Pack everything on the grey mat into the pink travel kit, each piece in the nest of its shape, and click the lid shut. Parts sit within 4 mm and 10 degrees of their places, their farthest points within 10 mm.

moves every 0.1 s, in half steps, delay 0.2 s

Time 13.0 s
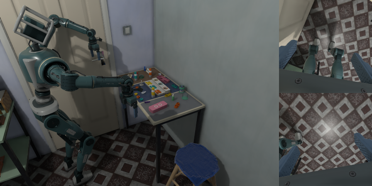C532 R476677477500600500564500423110e410602447 L395643635501600500564499423110e324564641

hold
B502499498
B507496494
B515491488
B523486481
B530482475
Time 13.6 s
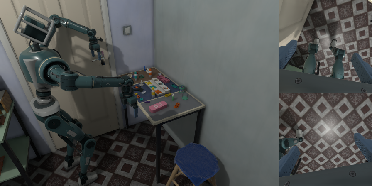C532 R477677475501600500562500422110e411602446 L399643634501600500563499422110e329564642

B535479469
B541475464
B546471460
B551468457
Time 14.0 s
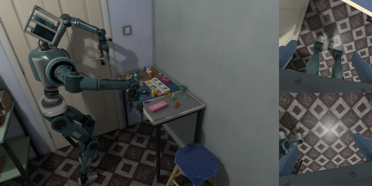C532 R488677463500600500555500417110e419602440 L424643629501600500555499417110e355564642

B554466453
B557464450
B558463449
B560462448
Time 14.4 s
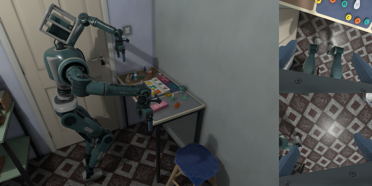C532 R502677443500600500543500410110e431602430 L462643616501600500543499410110e395564639

B560462448
B558463449
B556464450
B555465452
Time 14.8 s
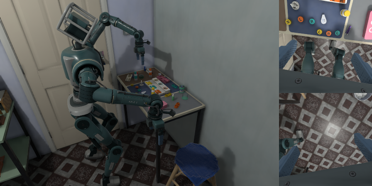C532 R515677418500600500528500404110e442602416 L503644595501600499529499404110e440564628

B552467455
B547471459
B542474464
B536478469
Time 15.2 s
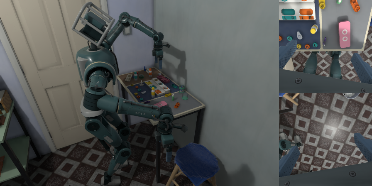C532 R523677394500600500515500401110e450602403 L535644572501600499515499401110e477564614

B530482474
B524486479
B517490486
B509495492
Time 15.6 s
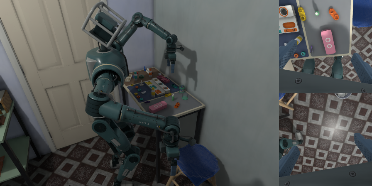C532 R525677380500600500507500400110e454602395 L552644556501600499507499400110e498564602

hold
hold
hold
hold
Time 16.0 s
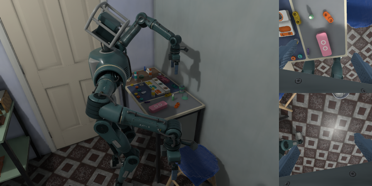C532 R525677378500600500505500400110e455602393 L554643553501600499506499400110e501564601

hold
hold
hold
L488510511500496500460e499504519
L475524525500492500460e496512540
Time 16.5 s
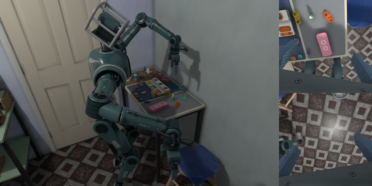C532 R525677378500600500505500400110e455602394 L554643553501600499506499400110e501564601

L456542541500488500460e493522565
L441554551500484500460e489532583
L435560557500482500460e487544591
L433560558501482502462e483552593
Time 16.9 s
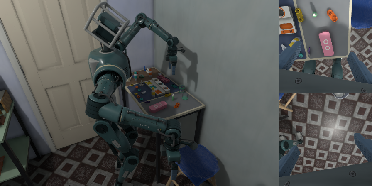C532 R525677378500600500505500400110e455602394 L547650560501600500513499401084e499568614

L432562559501482502500e481562592
L432562559501482502500e473570591
L432562559500482500500e466578586
L433560558500482500500e457584581
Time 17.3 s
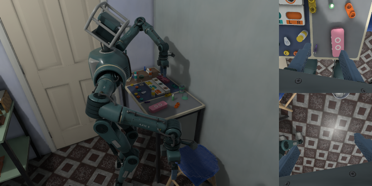C532 R526677378500600500505500400110e455602394 L533663573501600500526500403048e495581633

L434560555501482502500e450590576
L434562555501482502500e441594568
L432562556500482500500e427588559
L432560556500484500500e414578552
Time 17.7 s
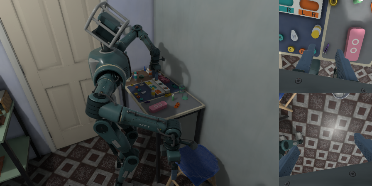C532 R525677378500600500505500400110e455602394 L519677585500600500539500408041e484600650

L437562552501484502500e416562542
Re500500500 L443564546501484502500e422552528
L449566541500486500500e431538516
L457570534500490500500e445530511
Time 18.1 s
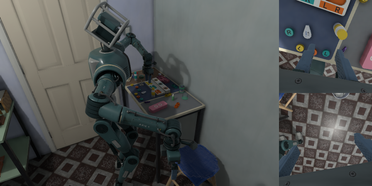C532 R525677378500600500505500400110e455602394 L505690597500600500551500414041e466615659

L468570526500492500500e471524504
L480568517501494502500e494518501
L489554510
L496536502
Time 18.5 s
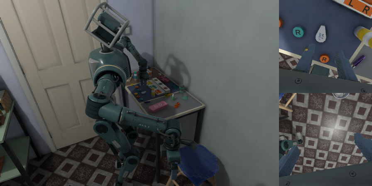C532 R525677378500600500505500400110e455602394 L497705604500600500557500418041e459620661

L500518500
hold
hold
hold
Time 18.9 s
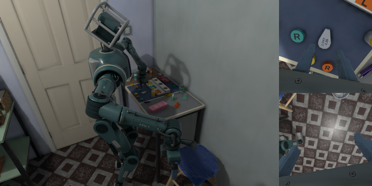C532 R526677378500600500505500400110e455602394 L496712605500600500558500418041e461621660

L501510502
L503522505
L504536507500498500500
L503540505
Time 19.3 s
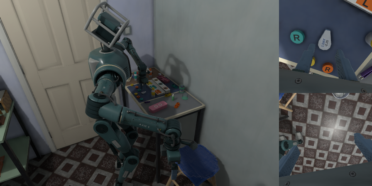C532 R525677378500600500505500400110e455602394 L496714605500600500558500418041e462622660

L502534504
L501522502
L500510500e496512500
Le494506501
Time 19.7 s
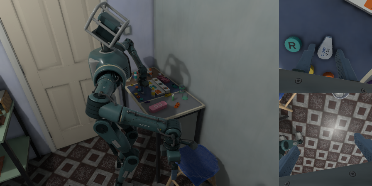C532 R525677378500600500505500400110e455602394 L497722606500600500558500419041e465624659

L498500501
L500500500499500498484
hold
L500500500500500500500
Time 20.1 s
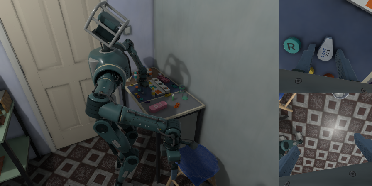C532 R526677378500600500505500400110e455601393 L497722606500600500558500419035e464625659

hold
hold
L500500500500500500497
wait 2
L500482500
L505460504500498500500
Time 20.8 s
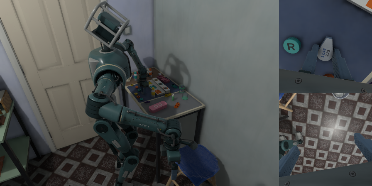C532 R525677378500600500505500400110e455601393 L497722606500600500558500419028e464625659

L523444522500482500500
L544440540500466500500
L562454558500452500500
L574476567503442501500
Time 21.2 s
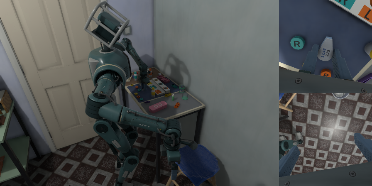C532 R525677378500600500505500400110e455601393 L501711610500600500568500427028e458621661

L579490573503438501500
L579498573500438500500
L578500574502436499500
L578502574502436499500
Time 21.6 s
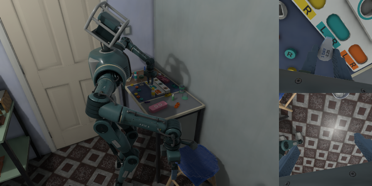C532 R526677378500600500505500400110e455601393 L518708626500600500593500464028e460620660

L579502573502438499500e545498490
L579502573502440499500e553500485
L579502572502440499500e554504483
L572506568502442499500e557508479
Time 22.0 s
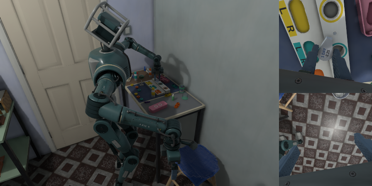C532 R525677378500600500505500400110e455602394 L535708641500600500599500510028e470621658

L566512565502448499500
L557518556502454499500
L538522537502470499500
L519524519502484499500
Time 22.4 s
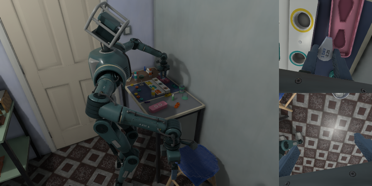C532 R526677378500600500505500400110e455602394 L549710655500600499588501548028e482623653

L506516506
hold
hold
hold
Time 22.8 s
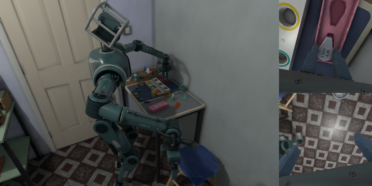C532 R525677378500600500505500400110e455602394 L552713657500600500584500555028e485626651

L505512504
L508524507500502500500
L506528503
L503522501
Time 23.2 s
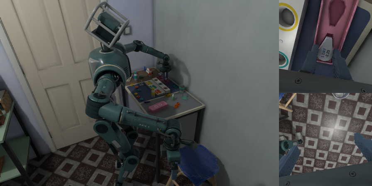C532 R525677378500600500505500400110e455602394 L553716658500600500584500554028e486627650

L500518500
L498516501
hold
hold
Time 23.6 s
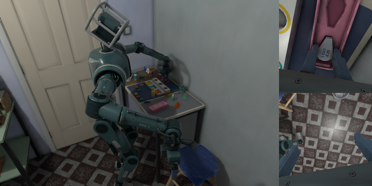C532 R525677378500600500505500400110e455602394 L553720658500600500584500554028e488630648

hold
L500500500500500500503
hold
hold
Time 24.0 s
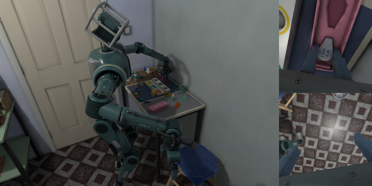C532 R525677378500600500505500400110e455602394 L553720658500600500584500554031e488630648

hold
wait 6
L500482500
L499466507502502499500
L490458537503510496500
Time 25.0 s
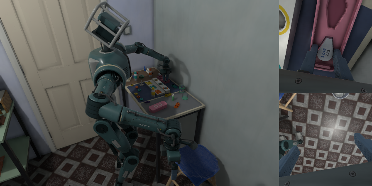C532 R526677378500600500505500400110e455602394 L553719658500600500584500554031e487629649

L478462570502518495515
L472474592503524494500
L470488597503526494500e475492513
L470496597503526492500
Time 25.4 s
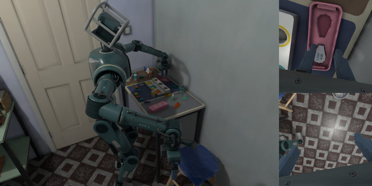C532 R525677378500600500505500400110e455602394 L549711671504600502590496543044e480626653

L473500594503526492500
L471512586503524494500
L477520571502520495500
L488524545502512495500
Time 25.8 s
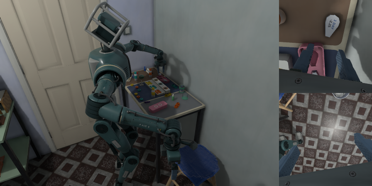C532 R525677378500600500505500400110e455602394 L543712691510599503596490526046e478628654

L496522522501506497500
L499514507
hold
hold
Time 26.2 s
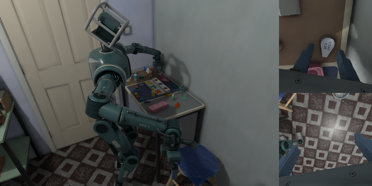C532 R526677378500600500505500400110e455602394 L541716697512599502597488520046e481633652

hold
L503512501500498500500
L505522502500496500500
L503526501
L500522500
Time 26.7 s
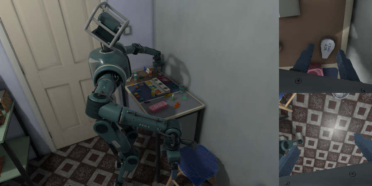C532 R525677378500600500505500400110e455602394 L541718697512599502597488521046e483635650

hold
L500504500
L500500500
L500500500500500500480
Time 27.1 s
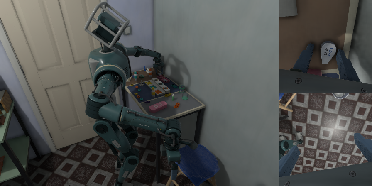C532 R525677378500600500505500400110e455602394 L541721697512599502597488522046e485638648

hold
hold
hold
hold
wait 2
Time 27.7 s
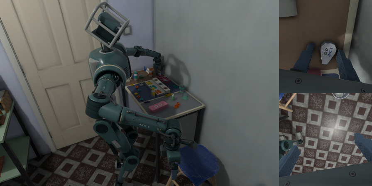C532 R525677378500600500505500400110e455602394 L541721697512599502597488522039e485638648

L500500500500500500495
hold
hold
L500486500
L501470497500498500500
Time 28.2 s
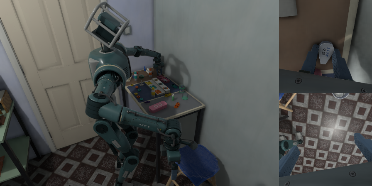C532 R525677378500600500505500400110e455602394 L541721697512599502597488522028e485638648

L501454481500492500500
L502450461500484500500
L502464436500472500500
L504484418500466500500e465462519
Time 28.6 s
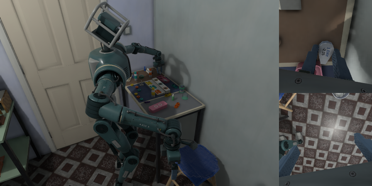C532 R525677378500600500505500400110e455602394 L542713693512599504595488528028e477629654

L506500418500466500500
L505508427498470501500
L502514452498478501500
L501514477
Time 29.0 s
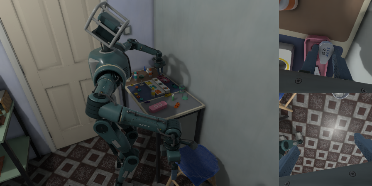C532 R526677378500600500505500400110e455602393 L543711677510599506586488549028e472624657

L500510491500496500500
hold
hold
L500500500
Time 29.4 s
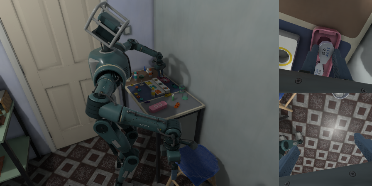C532 R525677378500600500505500400110e455602394 L543713674510599507583488554028e472624657

L500502500
L502512499
L502522499500502500500
L502524499
L500520500500502500500
L500516500
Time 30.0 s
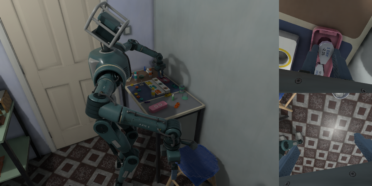C532 R526677378500600500505500400110e455602394 L543717674510599507584488553028e474626656

L500514500
L500508500
L500504500
hold
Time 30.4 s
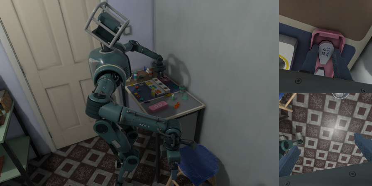C532 R525677378500600500505500400110e455602394 L543720674510599506584488553028e475627656

hold
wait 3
L500502500500500500510
L500500500
hold
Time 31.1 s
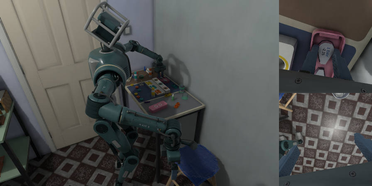C532 R525677378500600500505500400110e455602394 L543720674510599506584488553032e475627655

L501500502502500499496
hold
hold
hold
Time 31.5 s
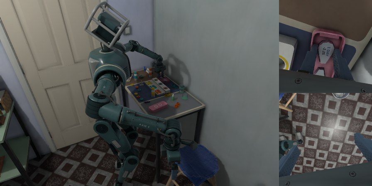C532 R525677378500600500505500400110e455602394 L543720674510599507584488553030e475627656

hold
L500480500
L500454500
L496422500500502500500
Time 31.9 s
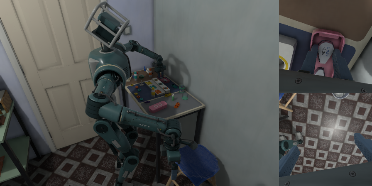C532 R526677378500600500505500400110e455602394 L543718674510599507584488553030e474626656

L488402499
L476394501498506501500
L460398501498510501535
L435416501497514504500
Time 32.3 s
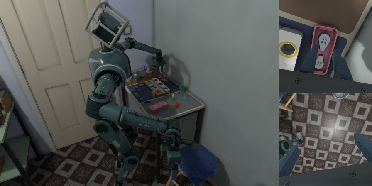C532 R526677378500600500505500400110e455602394 L540699674510599506585488551030e464620660

L415436502497518504500
L400462503497522504500
L388486503497526506500e398502495
Re500500500 L384498503497526506500e397510489
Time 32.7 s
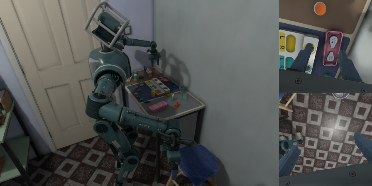C532 R525677378500600500505500400110e455602394 L523684674510599504591490539061e445617662

L386502502498526505500e398510482
L386502502498526505500e400508474
L384502503497526506500e404506467
L385502504497526506500e410504462
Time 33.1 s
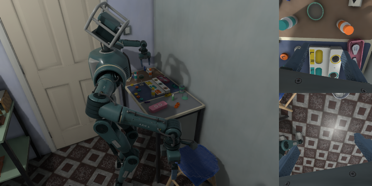C532 R525677378500600500505500400110e455602394 L498684675506600502598493521065e422619658

L386504503498526505500
L391512503500524504500
L399524501500522504500e430496453
L416546499500520504500e451502463
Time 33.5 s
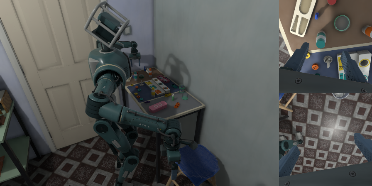C532 R525677378500600500505500400110e455602394 L474686676503600500600497502065e403619649

L433564497500516504500e468502474
L455574497499512503500e487504489
L471578497e499514498
L486580496500504500500e511518508
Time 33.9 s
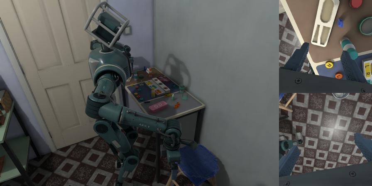C532 R525677378500600500505500400110e455602394 L459698675501600500599499489065e395619643

L494574494e518518513
L500556496e515516510
L501538497
L502520499
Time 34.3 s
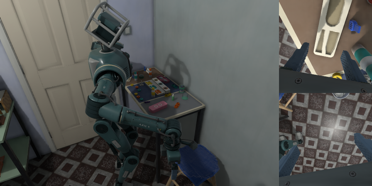C532 R526677378500600500505500400110e455602394 L457714674500600500599500487065e398623644

L502506499
hold
hold
L500512500
L501524502
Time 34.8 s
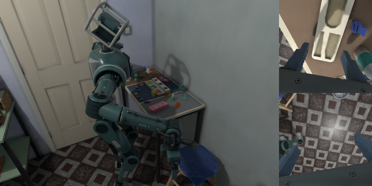C532 R525677378500600500505500400110e455602394 L457716674501600500599499488065e399624645

L501528502
L501524502
hold
L500504500
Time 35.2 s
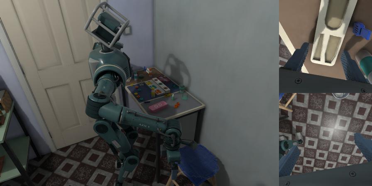C532 R526677378500600500505500400110e455602394 L457721674500600500599500488065e401625647

hold
L499500498501500502484
hold
hold
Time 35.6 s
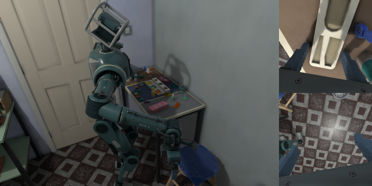C532 R525677378500600500505500400110e455602394 L458722674500600500599500488064e401625647

hold
hold
L500500500500500500496
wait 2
L500480500
L499456503e483488489
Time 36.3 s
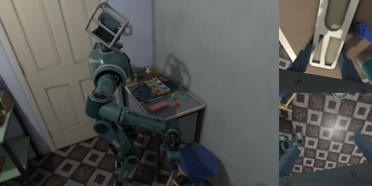C532 R525677378500600500505500400110e455602394 L458722674500600501599500488051e401625647

L497426506e475484482
L492404511e470478477
L491392514e473474478
L500394513498498501500e481476485
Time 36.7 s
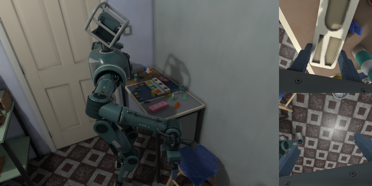C532 R526677378500600500505500400110e455602394 L457707676500600501599500488051e396621643

L531408506498492501500
L564426498500484500500
L592458490500480500500
L603486482500478500500
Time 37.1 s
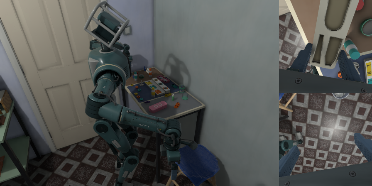C532 R525677378500600500505500400110e455601393 L462687677500600500600500494051e397617644

L609502479500478500500e581510550
L608510477502478499500
L610512478502478499500
L610512476502478499500
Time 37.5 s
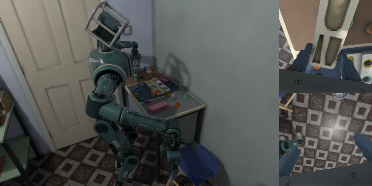C532 R525677378500600500505500400110e455602393 L485686672500600500599500510051e414618655

L610512476500478500500
L608512477499478498500
L608512477501478497500
L606510478502478499500
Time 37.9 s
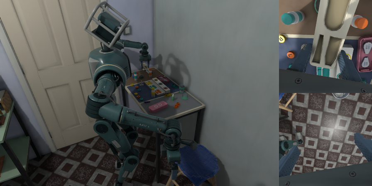C532 R525677378500600500505500400110e455602394 L509689667499600499596501526051e436617661

L608510477502478499500
L608514477502480499500
L602522480502480499500e603504482
L594530482501482497500e600504474
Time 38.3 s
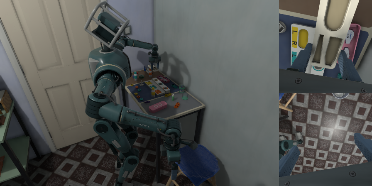C532 R526677378500600500505500400110e455602394 L532691662499600500591500542051e460618661

L580542485501484497500
L561558488500488500500
L541570492500492500500
L524572494
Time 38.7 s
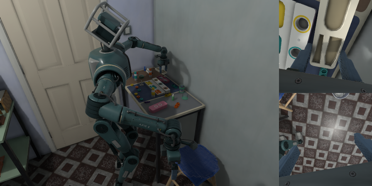C532 R525677378500600500505500400110e455602394 L550701658500600500585501552051e480621654

L510558497502498499500
L503538501
L498518501
hold
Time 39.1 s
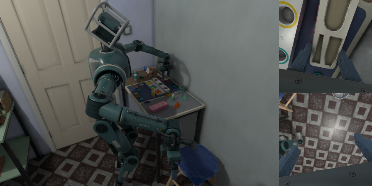C532 R526677378500600500505500400110e455602394 L553713658500600500584500554051e486627650

hold
hold
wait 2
L500508500
L500516500
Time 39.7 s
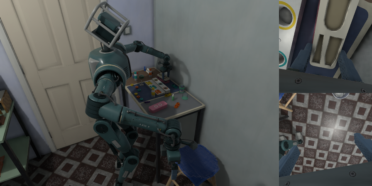C532 R525677378500600500505500400110e455602394 L553714658500600500584500554051e486627650

L500518500
L500514500
L500508500
hold
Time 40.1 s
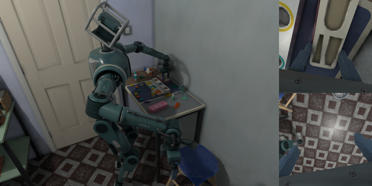C532 R526677378500600500505500400110e455602394 L553717658500600500584500554051e487629649

hold
L500500500500500500510
L500500500500500500507
hold
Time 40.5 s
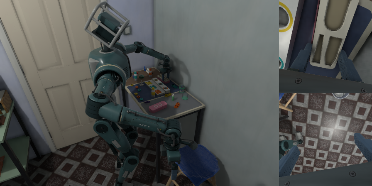C532 R525677378500600500505500400110e455602394 L553717658500600500584500554056e487629649

hold
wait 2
L500482500
L498462496500502500500
L486442473500516500500
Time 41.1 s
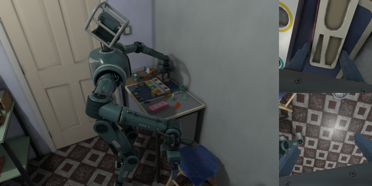C532 R525677378500600500505500400110e455602394 L553717658500600500584500554058e486628650

L473434449500532500465e458456527
L462446428498544501500
L452464414498554501500
L449478407498558501500
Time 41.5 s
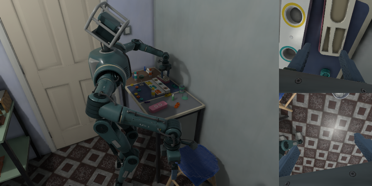C532 R525677378500600500505500400110e455602394 L549705650501600501591499540049e479621655

L450482405498558501500
L448486405498558501500
L448486405498560501500
L450486405498560501500
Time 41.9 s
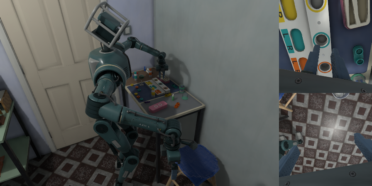C532 R525677378500600500505500400110e455602394 L538700630500600500600500499023e472619657

L450486405498558501500e512494496
L448486405498558501500e519494492
L448486405498558501500e527492490
L448486405499558503500e539496484
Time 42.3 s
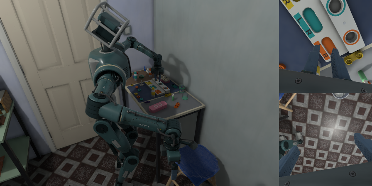C532 R525677378500600500505500400110e455602394 L527697610501600500590499456023e474618657

L450486406501558502500
L450490406498558501500
L451496411498556501500
L454512418498552501500
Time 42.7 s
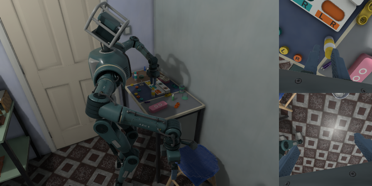C532 R525677378500600500505500400110e455602394 L516694590500600501562500422023e483618652

L461532426498546501500
L469554442498536501500e556532452
L476566458500526500500e544536459
L486570478500514500500e524542469
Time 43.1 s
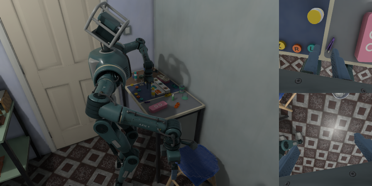C532 R525677378500600500505500400110e455602394 L507698573500600500529500404023e497623642

L493570488498506501500e510542481
L497556495e504528491
L500536500
L498518501
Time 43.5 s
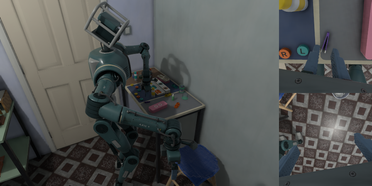C532 R525677378500600500505500400110e455602394 L504713568499600500520500402023e501631637

hold
hold
hold
L500510500500502500500
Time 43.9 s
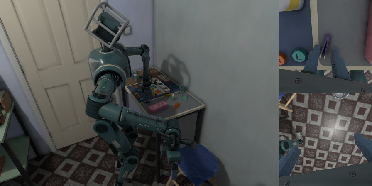C532 R525677378500600500505500400110e455602394 L504717568500600500520500402023e501633637

L501522502
L498526501
L498522501
L500512500
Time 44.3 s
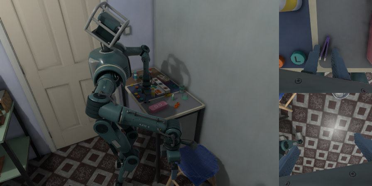C532 R526677378500600500505500400110e455602394 L504720568499600500519500402023e501635636

hold
hold
L500500500499500498485
hold
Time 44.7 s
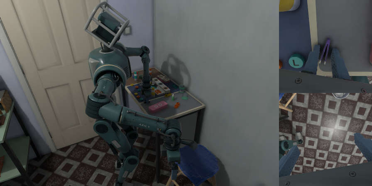C532 R525677378500600500505500400110e455602394 L504722568499600500519500402023e501635636

hold
hold
hold
hold
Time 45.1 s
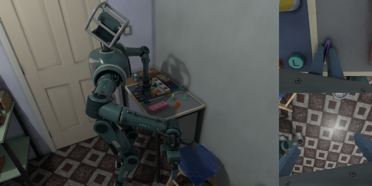C532 R525677378500600500505500400110e455602394 L504722568500600500519500402009e500636636

L500478500
L501454502
L504424507502496499500
L509404513501492502500e490440523
L518400529501482502500
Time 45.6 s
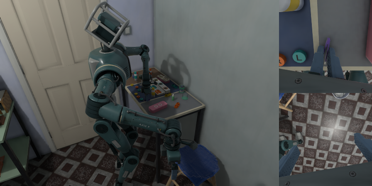C532 R525677378500600500505500400110e455602394 L504713569501600500520500402009e499631639

L525408548500470500500
L536434572500454500500
L545464589500444500500
L552492599503438501500
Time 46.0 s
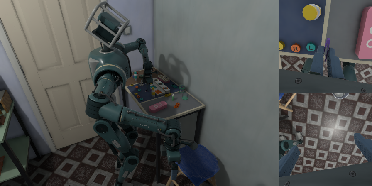C532 R525677378500600500505500400110e455602394 L509694579500600500541499409009e489619649

L552508599503436501500
L551516600502436499500
L552516602500436500500e457496518
L552516602500436500500
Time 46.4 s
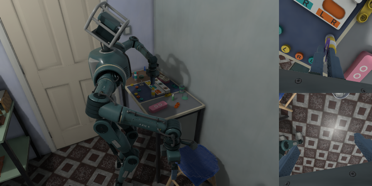C532 R526677378500600500505500400110e455602394 L520694600500600500578500437009e475618656

L552516599502438499500
L551518600502438499500
L551516600502438499500
L551514600502436499500
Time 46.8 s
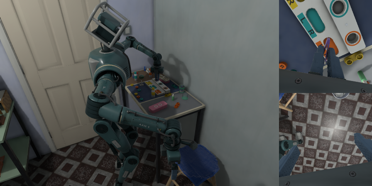C532 R525677378500600500505500400110e455602394 L531697622500600499598500480009e470619658

L550516598502438499500
L548520595502440499500e525502491
L545524589502444499500
L542532580502450499500
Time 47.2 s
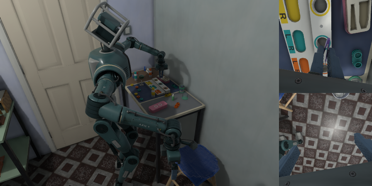C532 R525677378500600500505500400110e455602394 L542701643500600499596500526009e473620657

L535542565502460499500
L521542539502476499500
L508534516502490499500
L502518504
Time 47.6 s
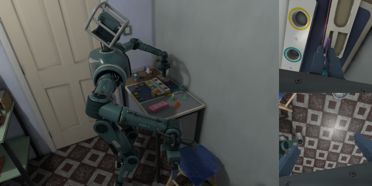C532 R526677378500600500505500400110e455602394 L549709657500600499584500554009e481624653

hold
hold
hold
L499510498
L501520497
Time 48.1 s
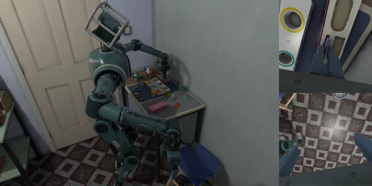C532 R525677378500600500505500400110e455602394 L550711657500600500584500554009e481625653

L501522497
L502516499
L500508500
hold
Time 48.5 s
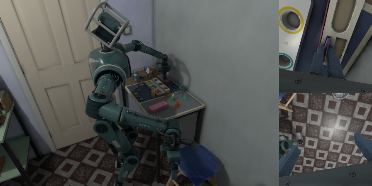C532 R526677378500600500505500400110e455602394 L550715657500600500584500554009e483626652

hold
L500502500501500502506
hold
hold
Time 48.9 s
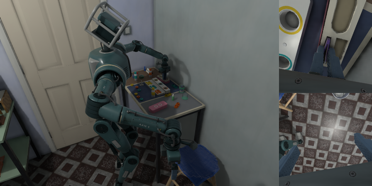C532 R525677378500600500505500400110e455602394 L550715657500600500584500554013e483626652

hold
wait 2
L500482500
L502466490496502497500
L506462452485502490500e478480514
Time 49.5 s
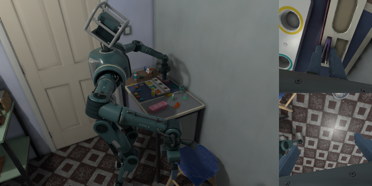C532 R525677378500600500505500400110e455602394 L550715657500600500584500554015e482626652

L509472409474504484519e475486513
L511486388467506481500e481498510
L512498381465506480500
L511502379465506480500
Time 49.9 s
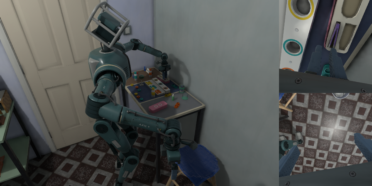C532 R525677378500600500505500400110e455602394 L551708644508599487585500552025e478623655

L511502379465506480500
L509502380465506480500
L510500382465506480500
L511502383464506483500e509526491
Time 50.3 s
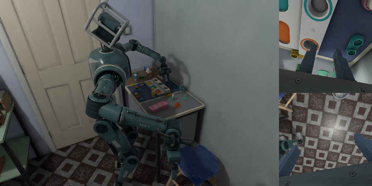C532 R525677378500600500505500400110e455602394 L553708618521590462588500548034e476627655

L509504389467506484500e516528487
L507506397469506485500e517534484
L505510411472504485500
L504516439479502491500
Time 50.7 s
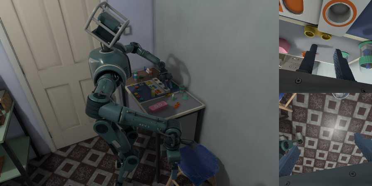C532 R526677378500600500505500400110e455602394 L555709593529575440590500544034e479634652

L503518467488502495500
L502512487
hold
L498500501
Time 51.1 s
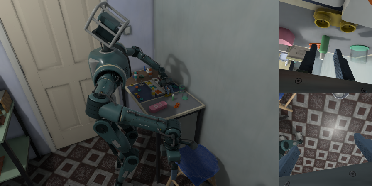C532 R526677378500600500505500400110e455602394 L556712582532564431591500542034e480640650

hold
L499502498
L503508489
L508518480
L513524473
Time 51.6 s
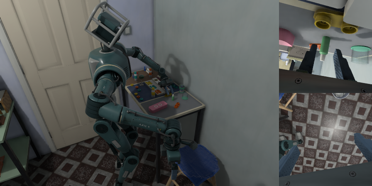C532 R525677378500600500505500400110e455602394 L556712581532564431591500542034e481640649

L514526470
L511522474
L508516485
L503508494
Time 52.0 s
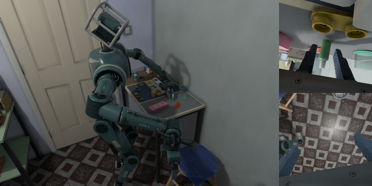C532 R526677378500600500505500400110e455602394 L559717575532564431591500542034e485644645

L501502497
hold
L500500500500500500482
hold
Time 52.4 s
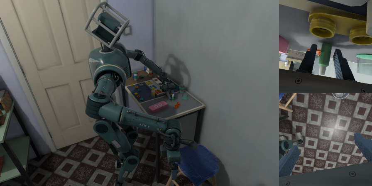C532 R525677378500600500505500400110e455602394 L559719574532564431591500542034e486645644

hold
hold
hold
hold
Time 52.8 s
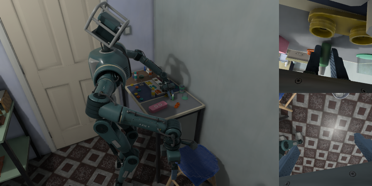C532 R525677378500600500505500400110e455602394 L560719574532564431591500542019e486645644

L500500500500500500496
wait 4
L500480500
L501460506503498501500
L501444531514494506500
L500442559528492510500
L497456581539490513500e506408520
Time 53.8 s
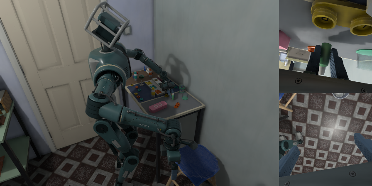C532 R525677378500600500505500400110e455602394 L559713575532566432590500543019e486638647

L497480592543488518500e507424510
L497494597546488519500
L495502598546488519500
L495502598546488519500
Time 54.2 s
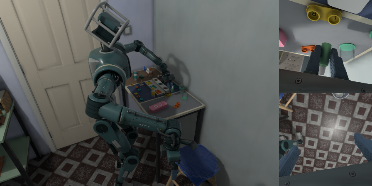C532 R525677378500600500505500400110e455602394 L559705593529585456587496549019e486622650

L493500599547488520500e518472491
L493498599547490520500e522474486
L495496598547492520500e522488486
L492496597545492521500e524502485
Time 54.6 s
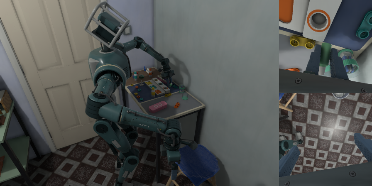C532 R525677378500600500505500400110e455601393 L557706614518598490583490555019e489616649

L491494595543492522500
Re500500500 L493494594544492524500e527508479
L493494594544492524500e530512475
L491494591542494523500e530518475
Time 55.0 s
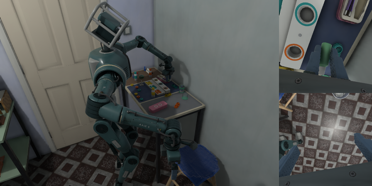C532 R525677378500600500505500400110e455602394 L556704635502597523582485556019e494616645

L491496586540496524500e529524473
L492506579537496523500e531530468
L494516571531496520500e531534465
L497524545520498512500e521540475
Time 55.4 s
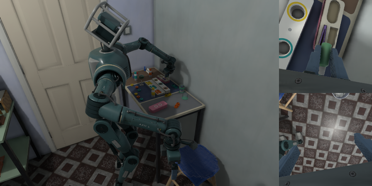C532 R525677378500600500505500400110e455601393 L554704654484584551582483555019e500621639

L497526520510500506500e507536487
L500518504e502522495
hold
hold
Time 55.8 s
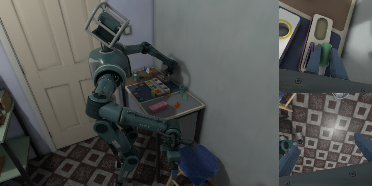C532 R525677378500600500505500400110e455602394 L553708663476575561582483554019e503628636

hold
L498504501497500504500
L498510501495500507500
L500516500494500510500
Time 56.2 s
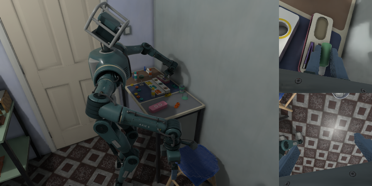C532 R525677378500600500505500400110e455602394 L553709663476575561582483554019e503629635

L501518502494500510500
L498516501497500506500
L498512501
L500508500
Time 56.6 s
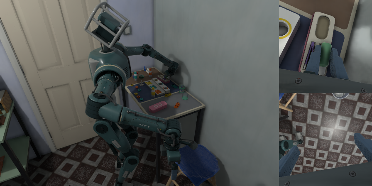C532 R526677378500600500505500400110e455602394 L553712663470576558583491555019e505632632

hold
hold
hold
hold
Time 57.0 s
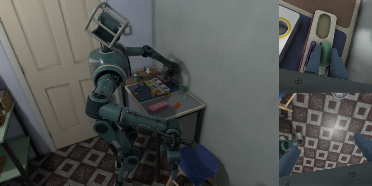C532 R525677378500600500505500400110e455602394 L553713663470576558583491554019e505633632

L500502500500500500510
L501502502500500500503
hold
L500502500
hold
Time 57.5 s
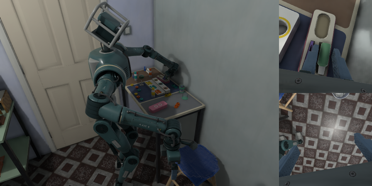C532 R525677378500600500505500400110e455602394 L553713663470576558583491554023e506633631

hold
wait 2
L500482500
L499462503
L489434508497504499500
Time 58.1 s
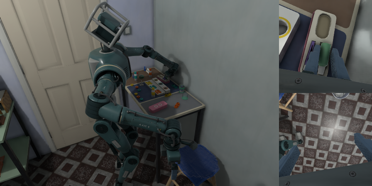C532 R525677378500600500505500400110e455602394 L553713663470576558584491554022e505632632

L473420517494508497518
L451428531487512493500e422436580
L432450543483516493500e398448581
L419474547478518493500
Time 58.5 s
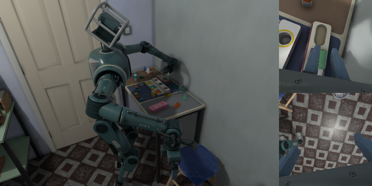C532 R526677378500600500505500400110e455602394 L550699665475578557586491551029e494620645

L414492548476522492500
L413500549476522492500
L413502549477522494500
L411504549476522497500
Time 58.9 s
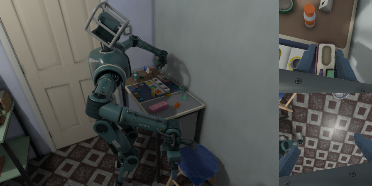C532 R526677378500600500505500400110e455602393 L532694676488588546592493538040e467616659

L411504549476522497500
L411504549476522497500
L411502549475524500500
L411504549476524501500e418518487
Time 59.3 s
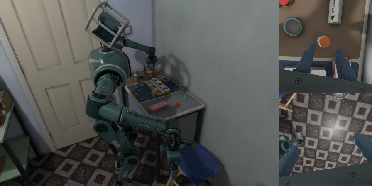C532 R525677378500600500505500400110e455602393 L513694686498595531597495523040e441618662

L413506549476524501500
L415514545477522503500
L419524543480520504500
L433540536481518503500
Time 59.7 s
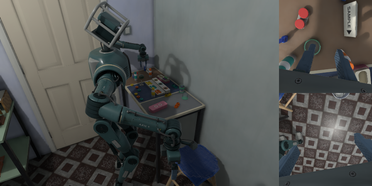C532 R525677378500600500505500400110e455602393 L494695697502599514600497507040e426621659

L445554529486516503500
L466564518492512502500
L481564510496506502500
L489552506498502501500
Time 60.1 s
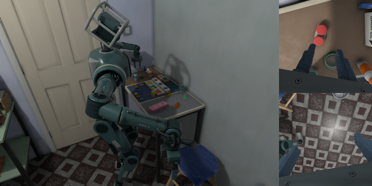C532 R525677378500600500505500400110e455602393 L481705704501600501600499494040e428621659

L495536503
L498518501e519492506
hold
hold
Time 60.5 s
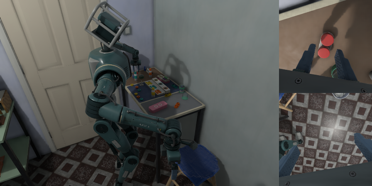C532 R525677378500600500505500400110e455602393 L479715705500600500600500493040e433620661

hold
L502514499500502500500
L502528499
L502530499
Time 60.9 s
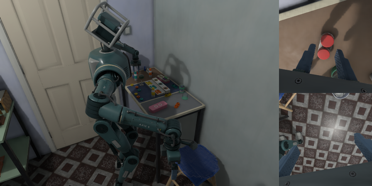C532 R525677378500600500505500400110e455602394 L479716705500600500600500493040e435620661

L500524500
L498514501
L500504500
hold
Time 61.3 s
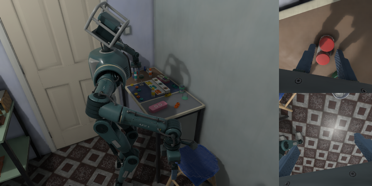C532 R525677378500600500505500400110e455602394 L479722705500600500600500492040e439620661

L500500500500500500481
L500500500
hold
hold
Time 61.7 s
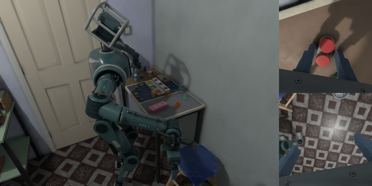C532 R525677378500600500505500400110e455602394 L479722705500600500600500492033e439620661

hold
hold
L500480500500500500496e485492501
L504454498e468488499
L511424494500498500500
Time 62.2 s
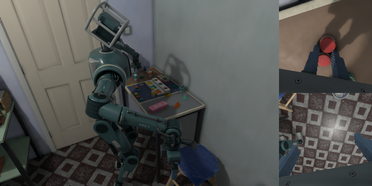C532 R525677378500600500505500400110e455602393 L479721705500600500600500492023e438620661

L521404489500494500500
L543404479500486500500
L566418470500480500500
L588444460500476500500
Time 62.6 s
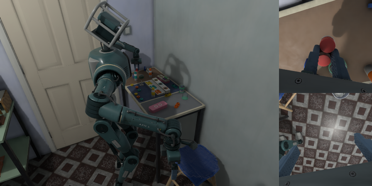C532 R525677378500600500505500400110e455601393 L482704703500600501600500495023e429617660

L599466452500472500500
L603484450498470501500
L603492450500470500500
L604494449500468500500
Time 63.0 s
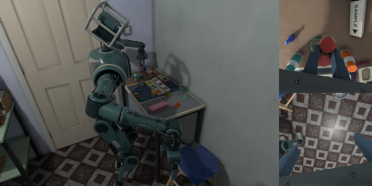C532 R525677378500600500505500400110e455601393 L501693694500600500599500514023e439617661

L604494449500468500500
L601500451502470499500
L596508454502472499500
L587526459501474497500
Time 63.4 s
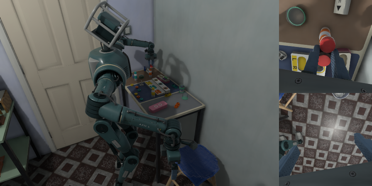C532 R526677378500600500505500400110e455601393 L523692683500600500593501537023e457618661

L572546464499478498500
L549564477500486500500
L529570487500492500500
L512558493502496499500
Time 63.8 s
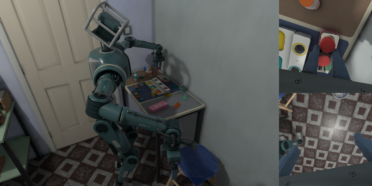C532 R526677378500600500505500400110e455601393 L540699675500600500585500552023e473622657

L504540498e519506492
L500520500e510504497
Le504502500
hold
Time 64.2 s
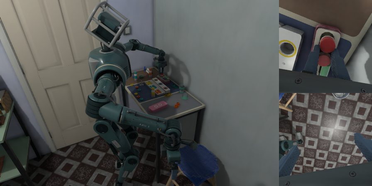C532 R525677378500600500505500400110e455602394 L543710674500600500584500555023e477625655

hold
hold
hold
L498512501
L498524501500502500500
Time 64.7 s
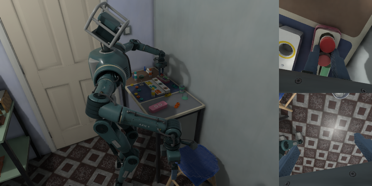C532 R526677378500600500505500400110e455602394 L543710674500600500584500555023e477625655

L500524500
L501518497
hold
L500502500
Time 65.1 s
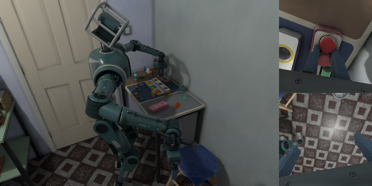C532 R526677378500600500505500400110e455602394 L543714674500600500584500554023e479627654

hold
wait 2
L500500500500500500510
L500500500500500500507
hold
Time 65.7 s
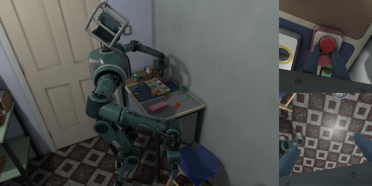C532 R525677378500600500505500400110e455602394 L543715674500600500584500554023e479627654

hold
hold
hold
L500480500
L498460492500502500500
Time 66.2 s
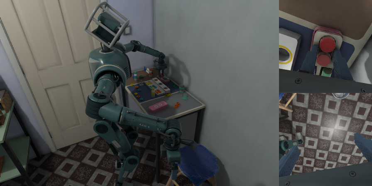C532 R525677378500600500505500400110e455602394 L543715674500600500584500554030e479627654

L495446460500514500500
L490448426498526501540
L489460402498534501540
L487476394500538500537
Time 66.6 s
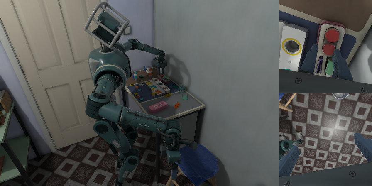C532 R525677378500600500505500400110e455602394 L542705665500600500589500545034e473622657

L487484389500540500500e493486504
L484486389498540501500
L486488388498540501500
L484490389498540501500
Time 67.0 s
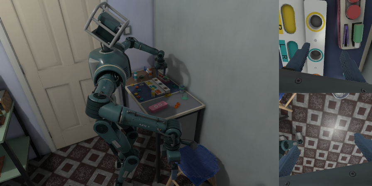C532 R525677378500600500505500400110e455602394 L539700642500600501598499518070e470619658

L484490389498540501500
L485488390498538501500
L486488388498538501500e546498480
L486490388498540501500e551494477
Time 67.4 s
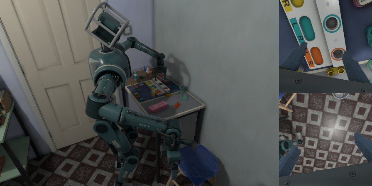C532 R525677378500600500505500400110e455602394 L536698618500600500599500488071e475620656

L486488388500540500500
L487488389500540500500
L487488389498540501500
L485488390498538501500e569498450
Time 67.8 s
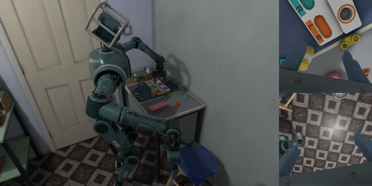C532 R525677378500600500505500400110e455602394 L532695594500600501591500459071e488619650

L484488389498538501500e571494442
L487490389500540500500
L487498394500538500500
L487508398498536501500
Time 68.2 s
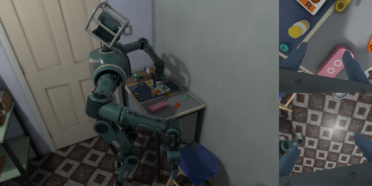C532 R525677378500600500505500400110e455602394 L529693570500600501575500434071e503619637

L488528413498532501500
L491548428497526499500
L493566452499518498500e525532448
L495570473500510500500
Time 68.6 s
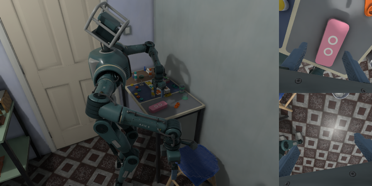C532 R525677378500600500505500400110e455602394 L527699550500600500558500418071e514624622

L499558489
L500540496
L500520500
hold
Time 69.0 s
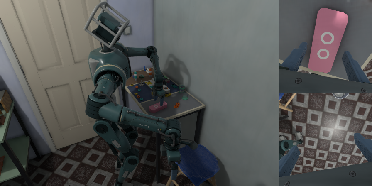C532 R526677378500600500505500400110e455602394 L526711547500600500554501416071e516631616

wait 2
L500500500
L500502500
L500512500
L498522501
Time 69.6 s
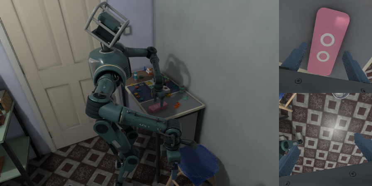C532 R525677378500600500505500400110e455602394 L526712547500600500554500416071e515631616

L498532501
L500536500
L500530500
L500518500
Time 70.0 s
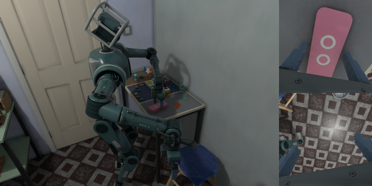C532 R525677378500600500505500400110e455602394 L526717547500600500554501416071e515635615

L500508500
hold
L500500500
L500500500499500498477
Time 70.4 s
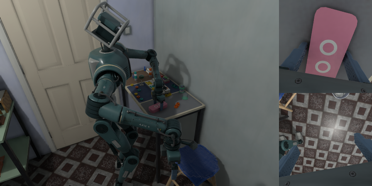C532 R525677378500600500505500400110e455602394 L526721547500600500554500416071e515636615

hold
hold
hold
hold
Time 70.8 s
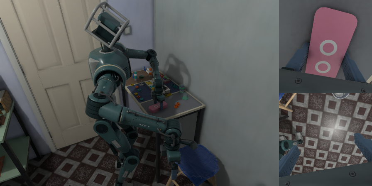C532 R525677378500600500505500400110e455602394 L526721547500600500554500416059e515637615

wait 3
L500480500
L500458500
L502428508500498500500e502456517
L506408520501494502500e499440528
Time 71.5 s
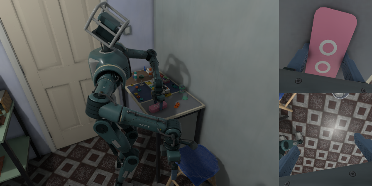C532 R526677378500600500505500400110e455602394 L526718547501600500554500416059e515634616

L510404540501484502500
L510418562500476500500
L514444586500468500500
L518470599501462502500
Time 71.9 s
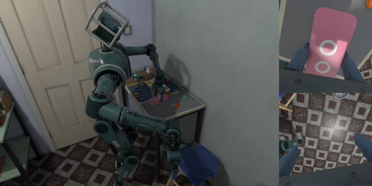C532 R526677378500600500505500400110e455602393 L527699553500600500561500420059e511623626

L519488605501458502500e437484574
L520500607500458500500e435488566
L519504608502460499500
L519506610502460499500
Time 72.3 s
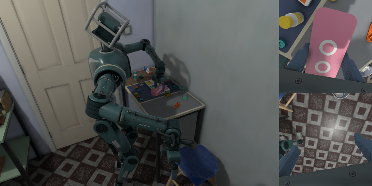C532 R526677378500600500505500400110e455602394 L531693574500600500580500441059e498619642

L521504609502458499500
L519504610500458500500
L519504608501458502500e448494530
L519504608501460502500e456492523
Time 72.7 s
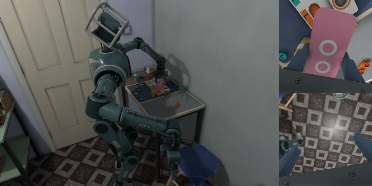C532 R525677378500600500505500400110e455602394 L535694598500600500595500468059e484619652

L520504607502460499500
L520504607502458499500
L520504607502458499500
L521504609502460499500
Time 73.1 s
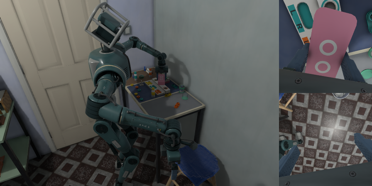C532 R525677378500600500505500400110e454602394 L539695621500600500600500499059e476619656

L520506607502460499500
L518506606502460499500e498496501
L518512602502462499500
L517520593502464499500
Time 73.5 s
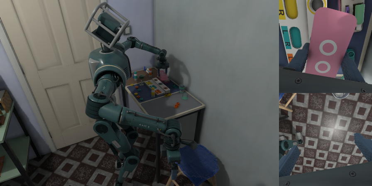C532 R526677378500600500505500400110e455602394 L544696645500600500596500529059e473619657

L513536577500470500500
L511546560500478500500
L507544535502488499500
L504534512
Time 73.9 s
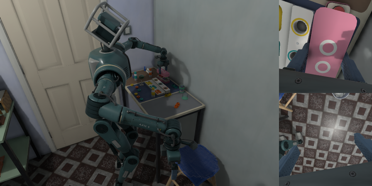C532 R526677378500600500505500400110e455602394 L547702663500600499586500552059e478622655

L502518499
hold
hold
hold
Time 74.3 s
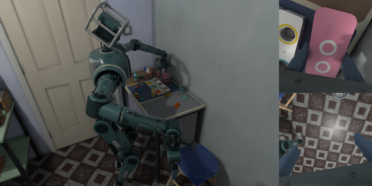C532 R525677378500600500505500400110e455602394 L548708666500600500584500555059e480625654

L498510501
L498520501
L500524500
L502522499
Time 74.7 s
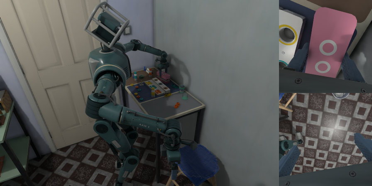C532 R525677378500600500505500400110e455602393 L548711666500600500584500555059e480626653

L500518500
L500512500
L500506500
L500502500
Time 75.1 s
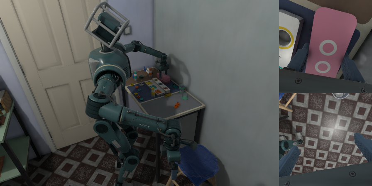C532 R526677378500600500505500400110e455602394 L548715666500600500584500555059e481627653

hold
hold
L500506500
L500512500
L500516500
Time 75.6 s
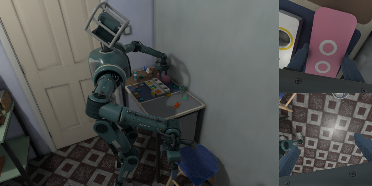C532 R525677378500600500505500400110e455602394 L548715666500600500584500555059e481628652

L498522501
L498526501
L500528500
L500530500
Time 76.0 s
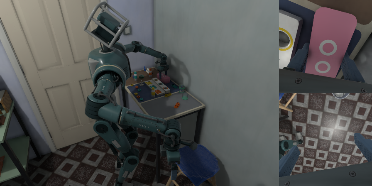C532 R525677378500600500505500400110e455602393 L548715666501600500584499555059e482628652

hold
hold
L500518500
L500508500
L500500500501500502500
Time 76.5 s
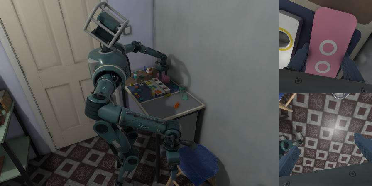C532 R525677378500600500505500400110e455602393 L548715666501600500584499555059e482628652

L500494500
L500492500
hold
hold
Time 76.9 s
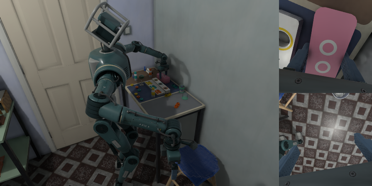C532 R526677378500600500505500400110e455602394 L548715666500600500584500555059e481628652

hold
L500502500
L500506500
hold
hold
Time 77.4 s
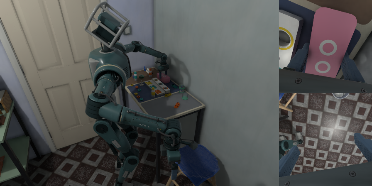C532 R526677378500600500505500400110e455602394 L548715666500600500584500555059e481628652

L500502500500500500510
L500502500500500500508
L500502500
hold
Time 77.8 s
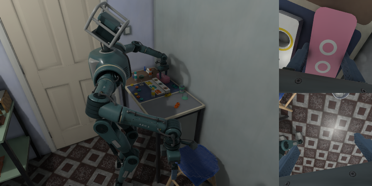C532 R525677378500600500505500400110e455602394 L548715666500600500584500555068e481628652

hold
hold
L500486500e499488503
L499466498e490476507
L485444490
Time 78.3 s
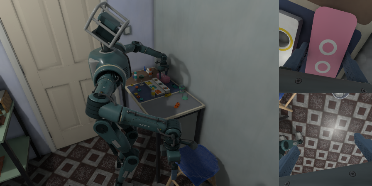C532 R525677378500600500505500400110e455602393 L548715666500600500584500555067e481627652

L470430477
L460424467
L453430459
L452440460
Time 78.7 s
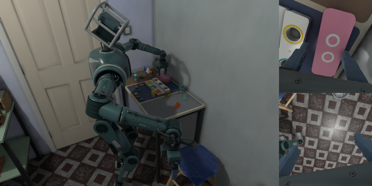C532 R525677378500600500505500400110e455602393 L544703663501600500584500555067e472620657

L456452464
L468472474
L483490484
L492498493
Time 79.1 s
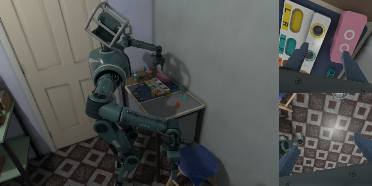C532 R525677378500600500505500400110e455602393 L534691655501600500584499554067e460618660

hold
hold
hold
hold
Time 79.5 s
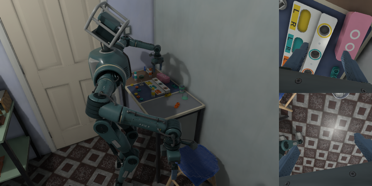C532 R525677378500600500505500400110e455602393 L532690654500600500584500554067e459618661

hold
hold
hold
hold
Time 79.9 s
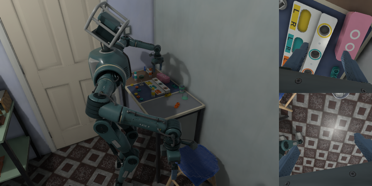C532 R525677378500600500505500400110e455602393 L532690654500600500584500554067e459618661

hold
hold
hold
hold
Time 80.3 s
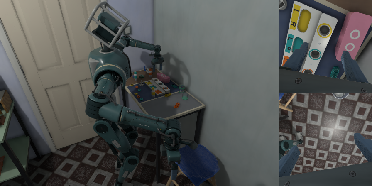C532 R525677378500600500505500400110e455602393 L532690654500600500584500554067e459618661

done
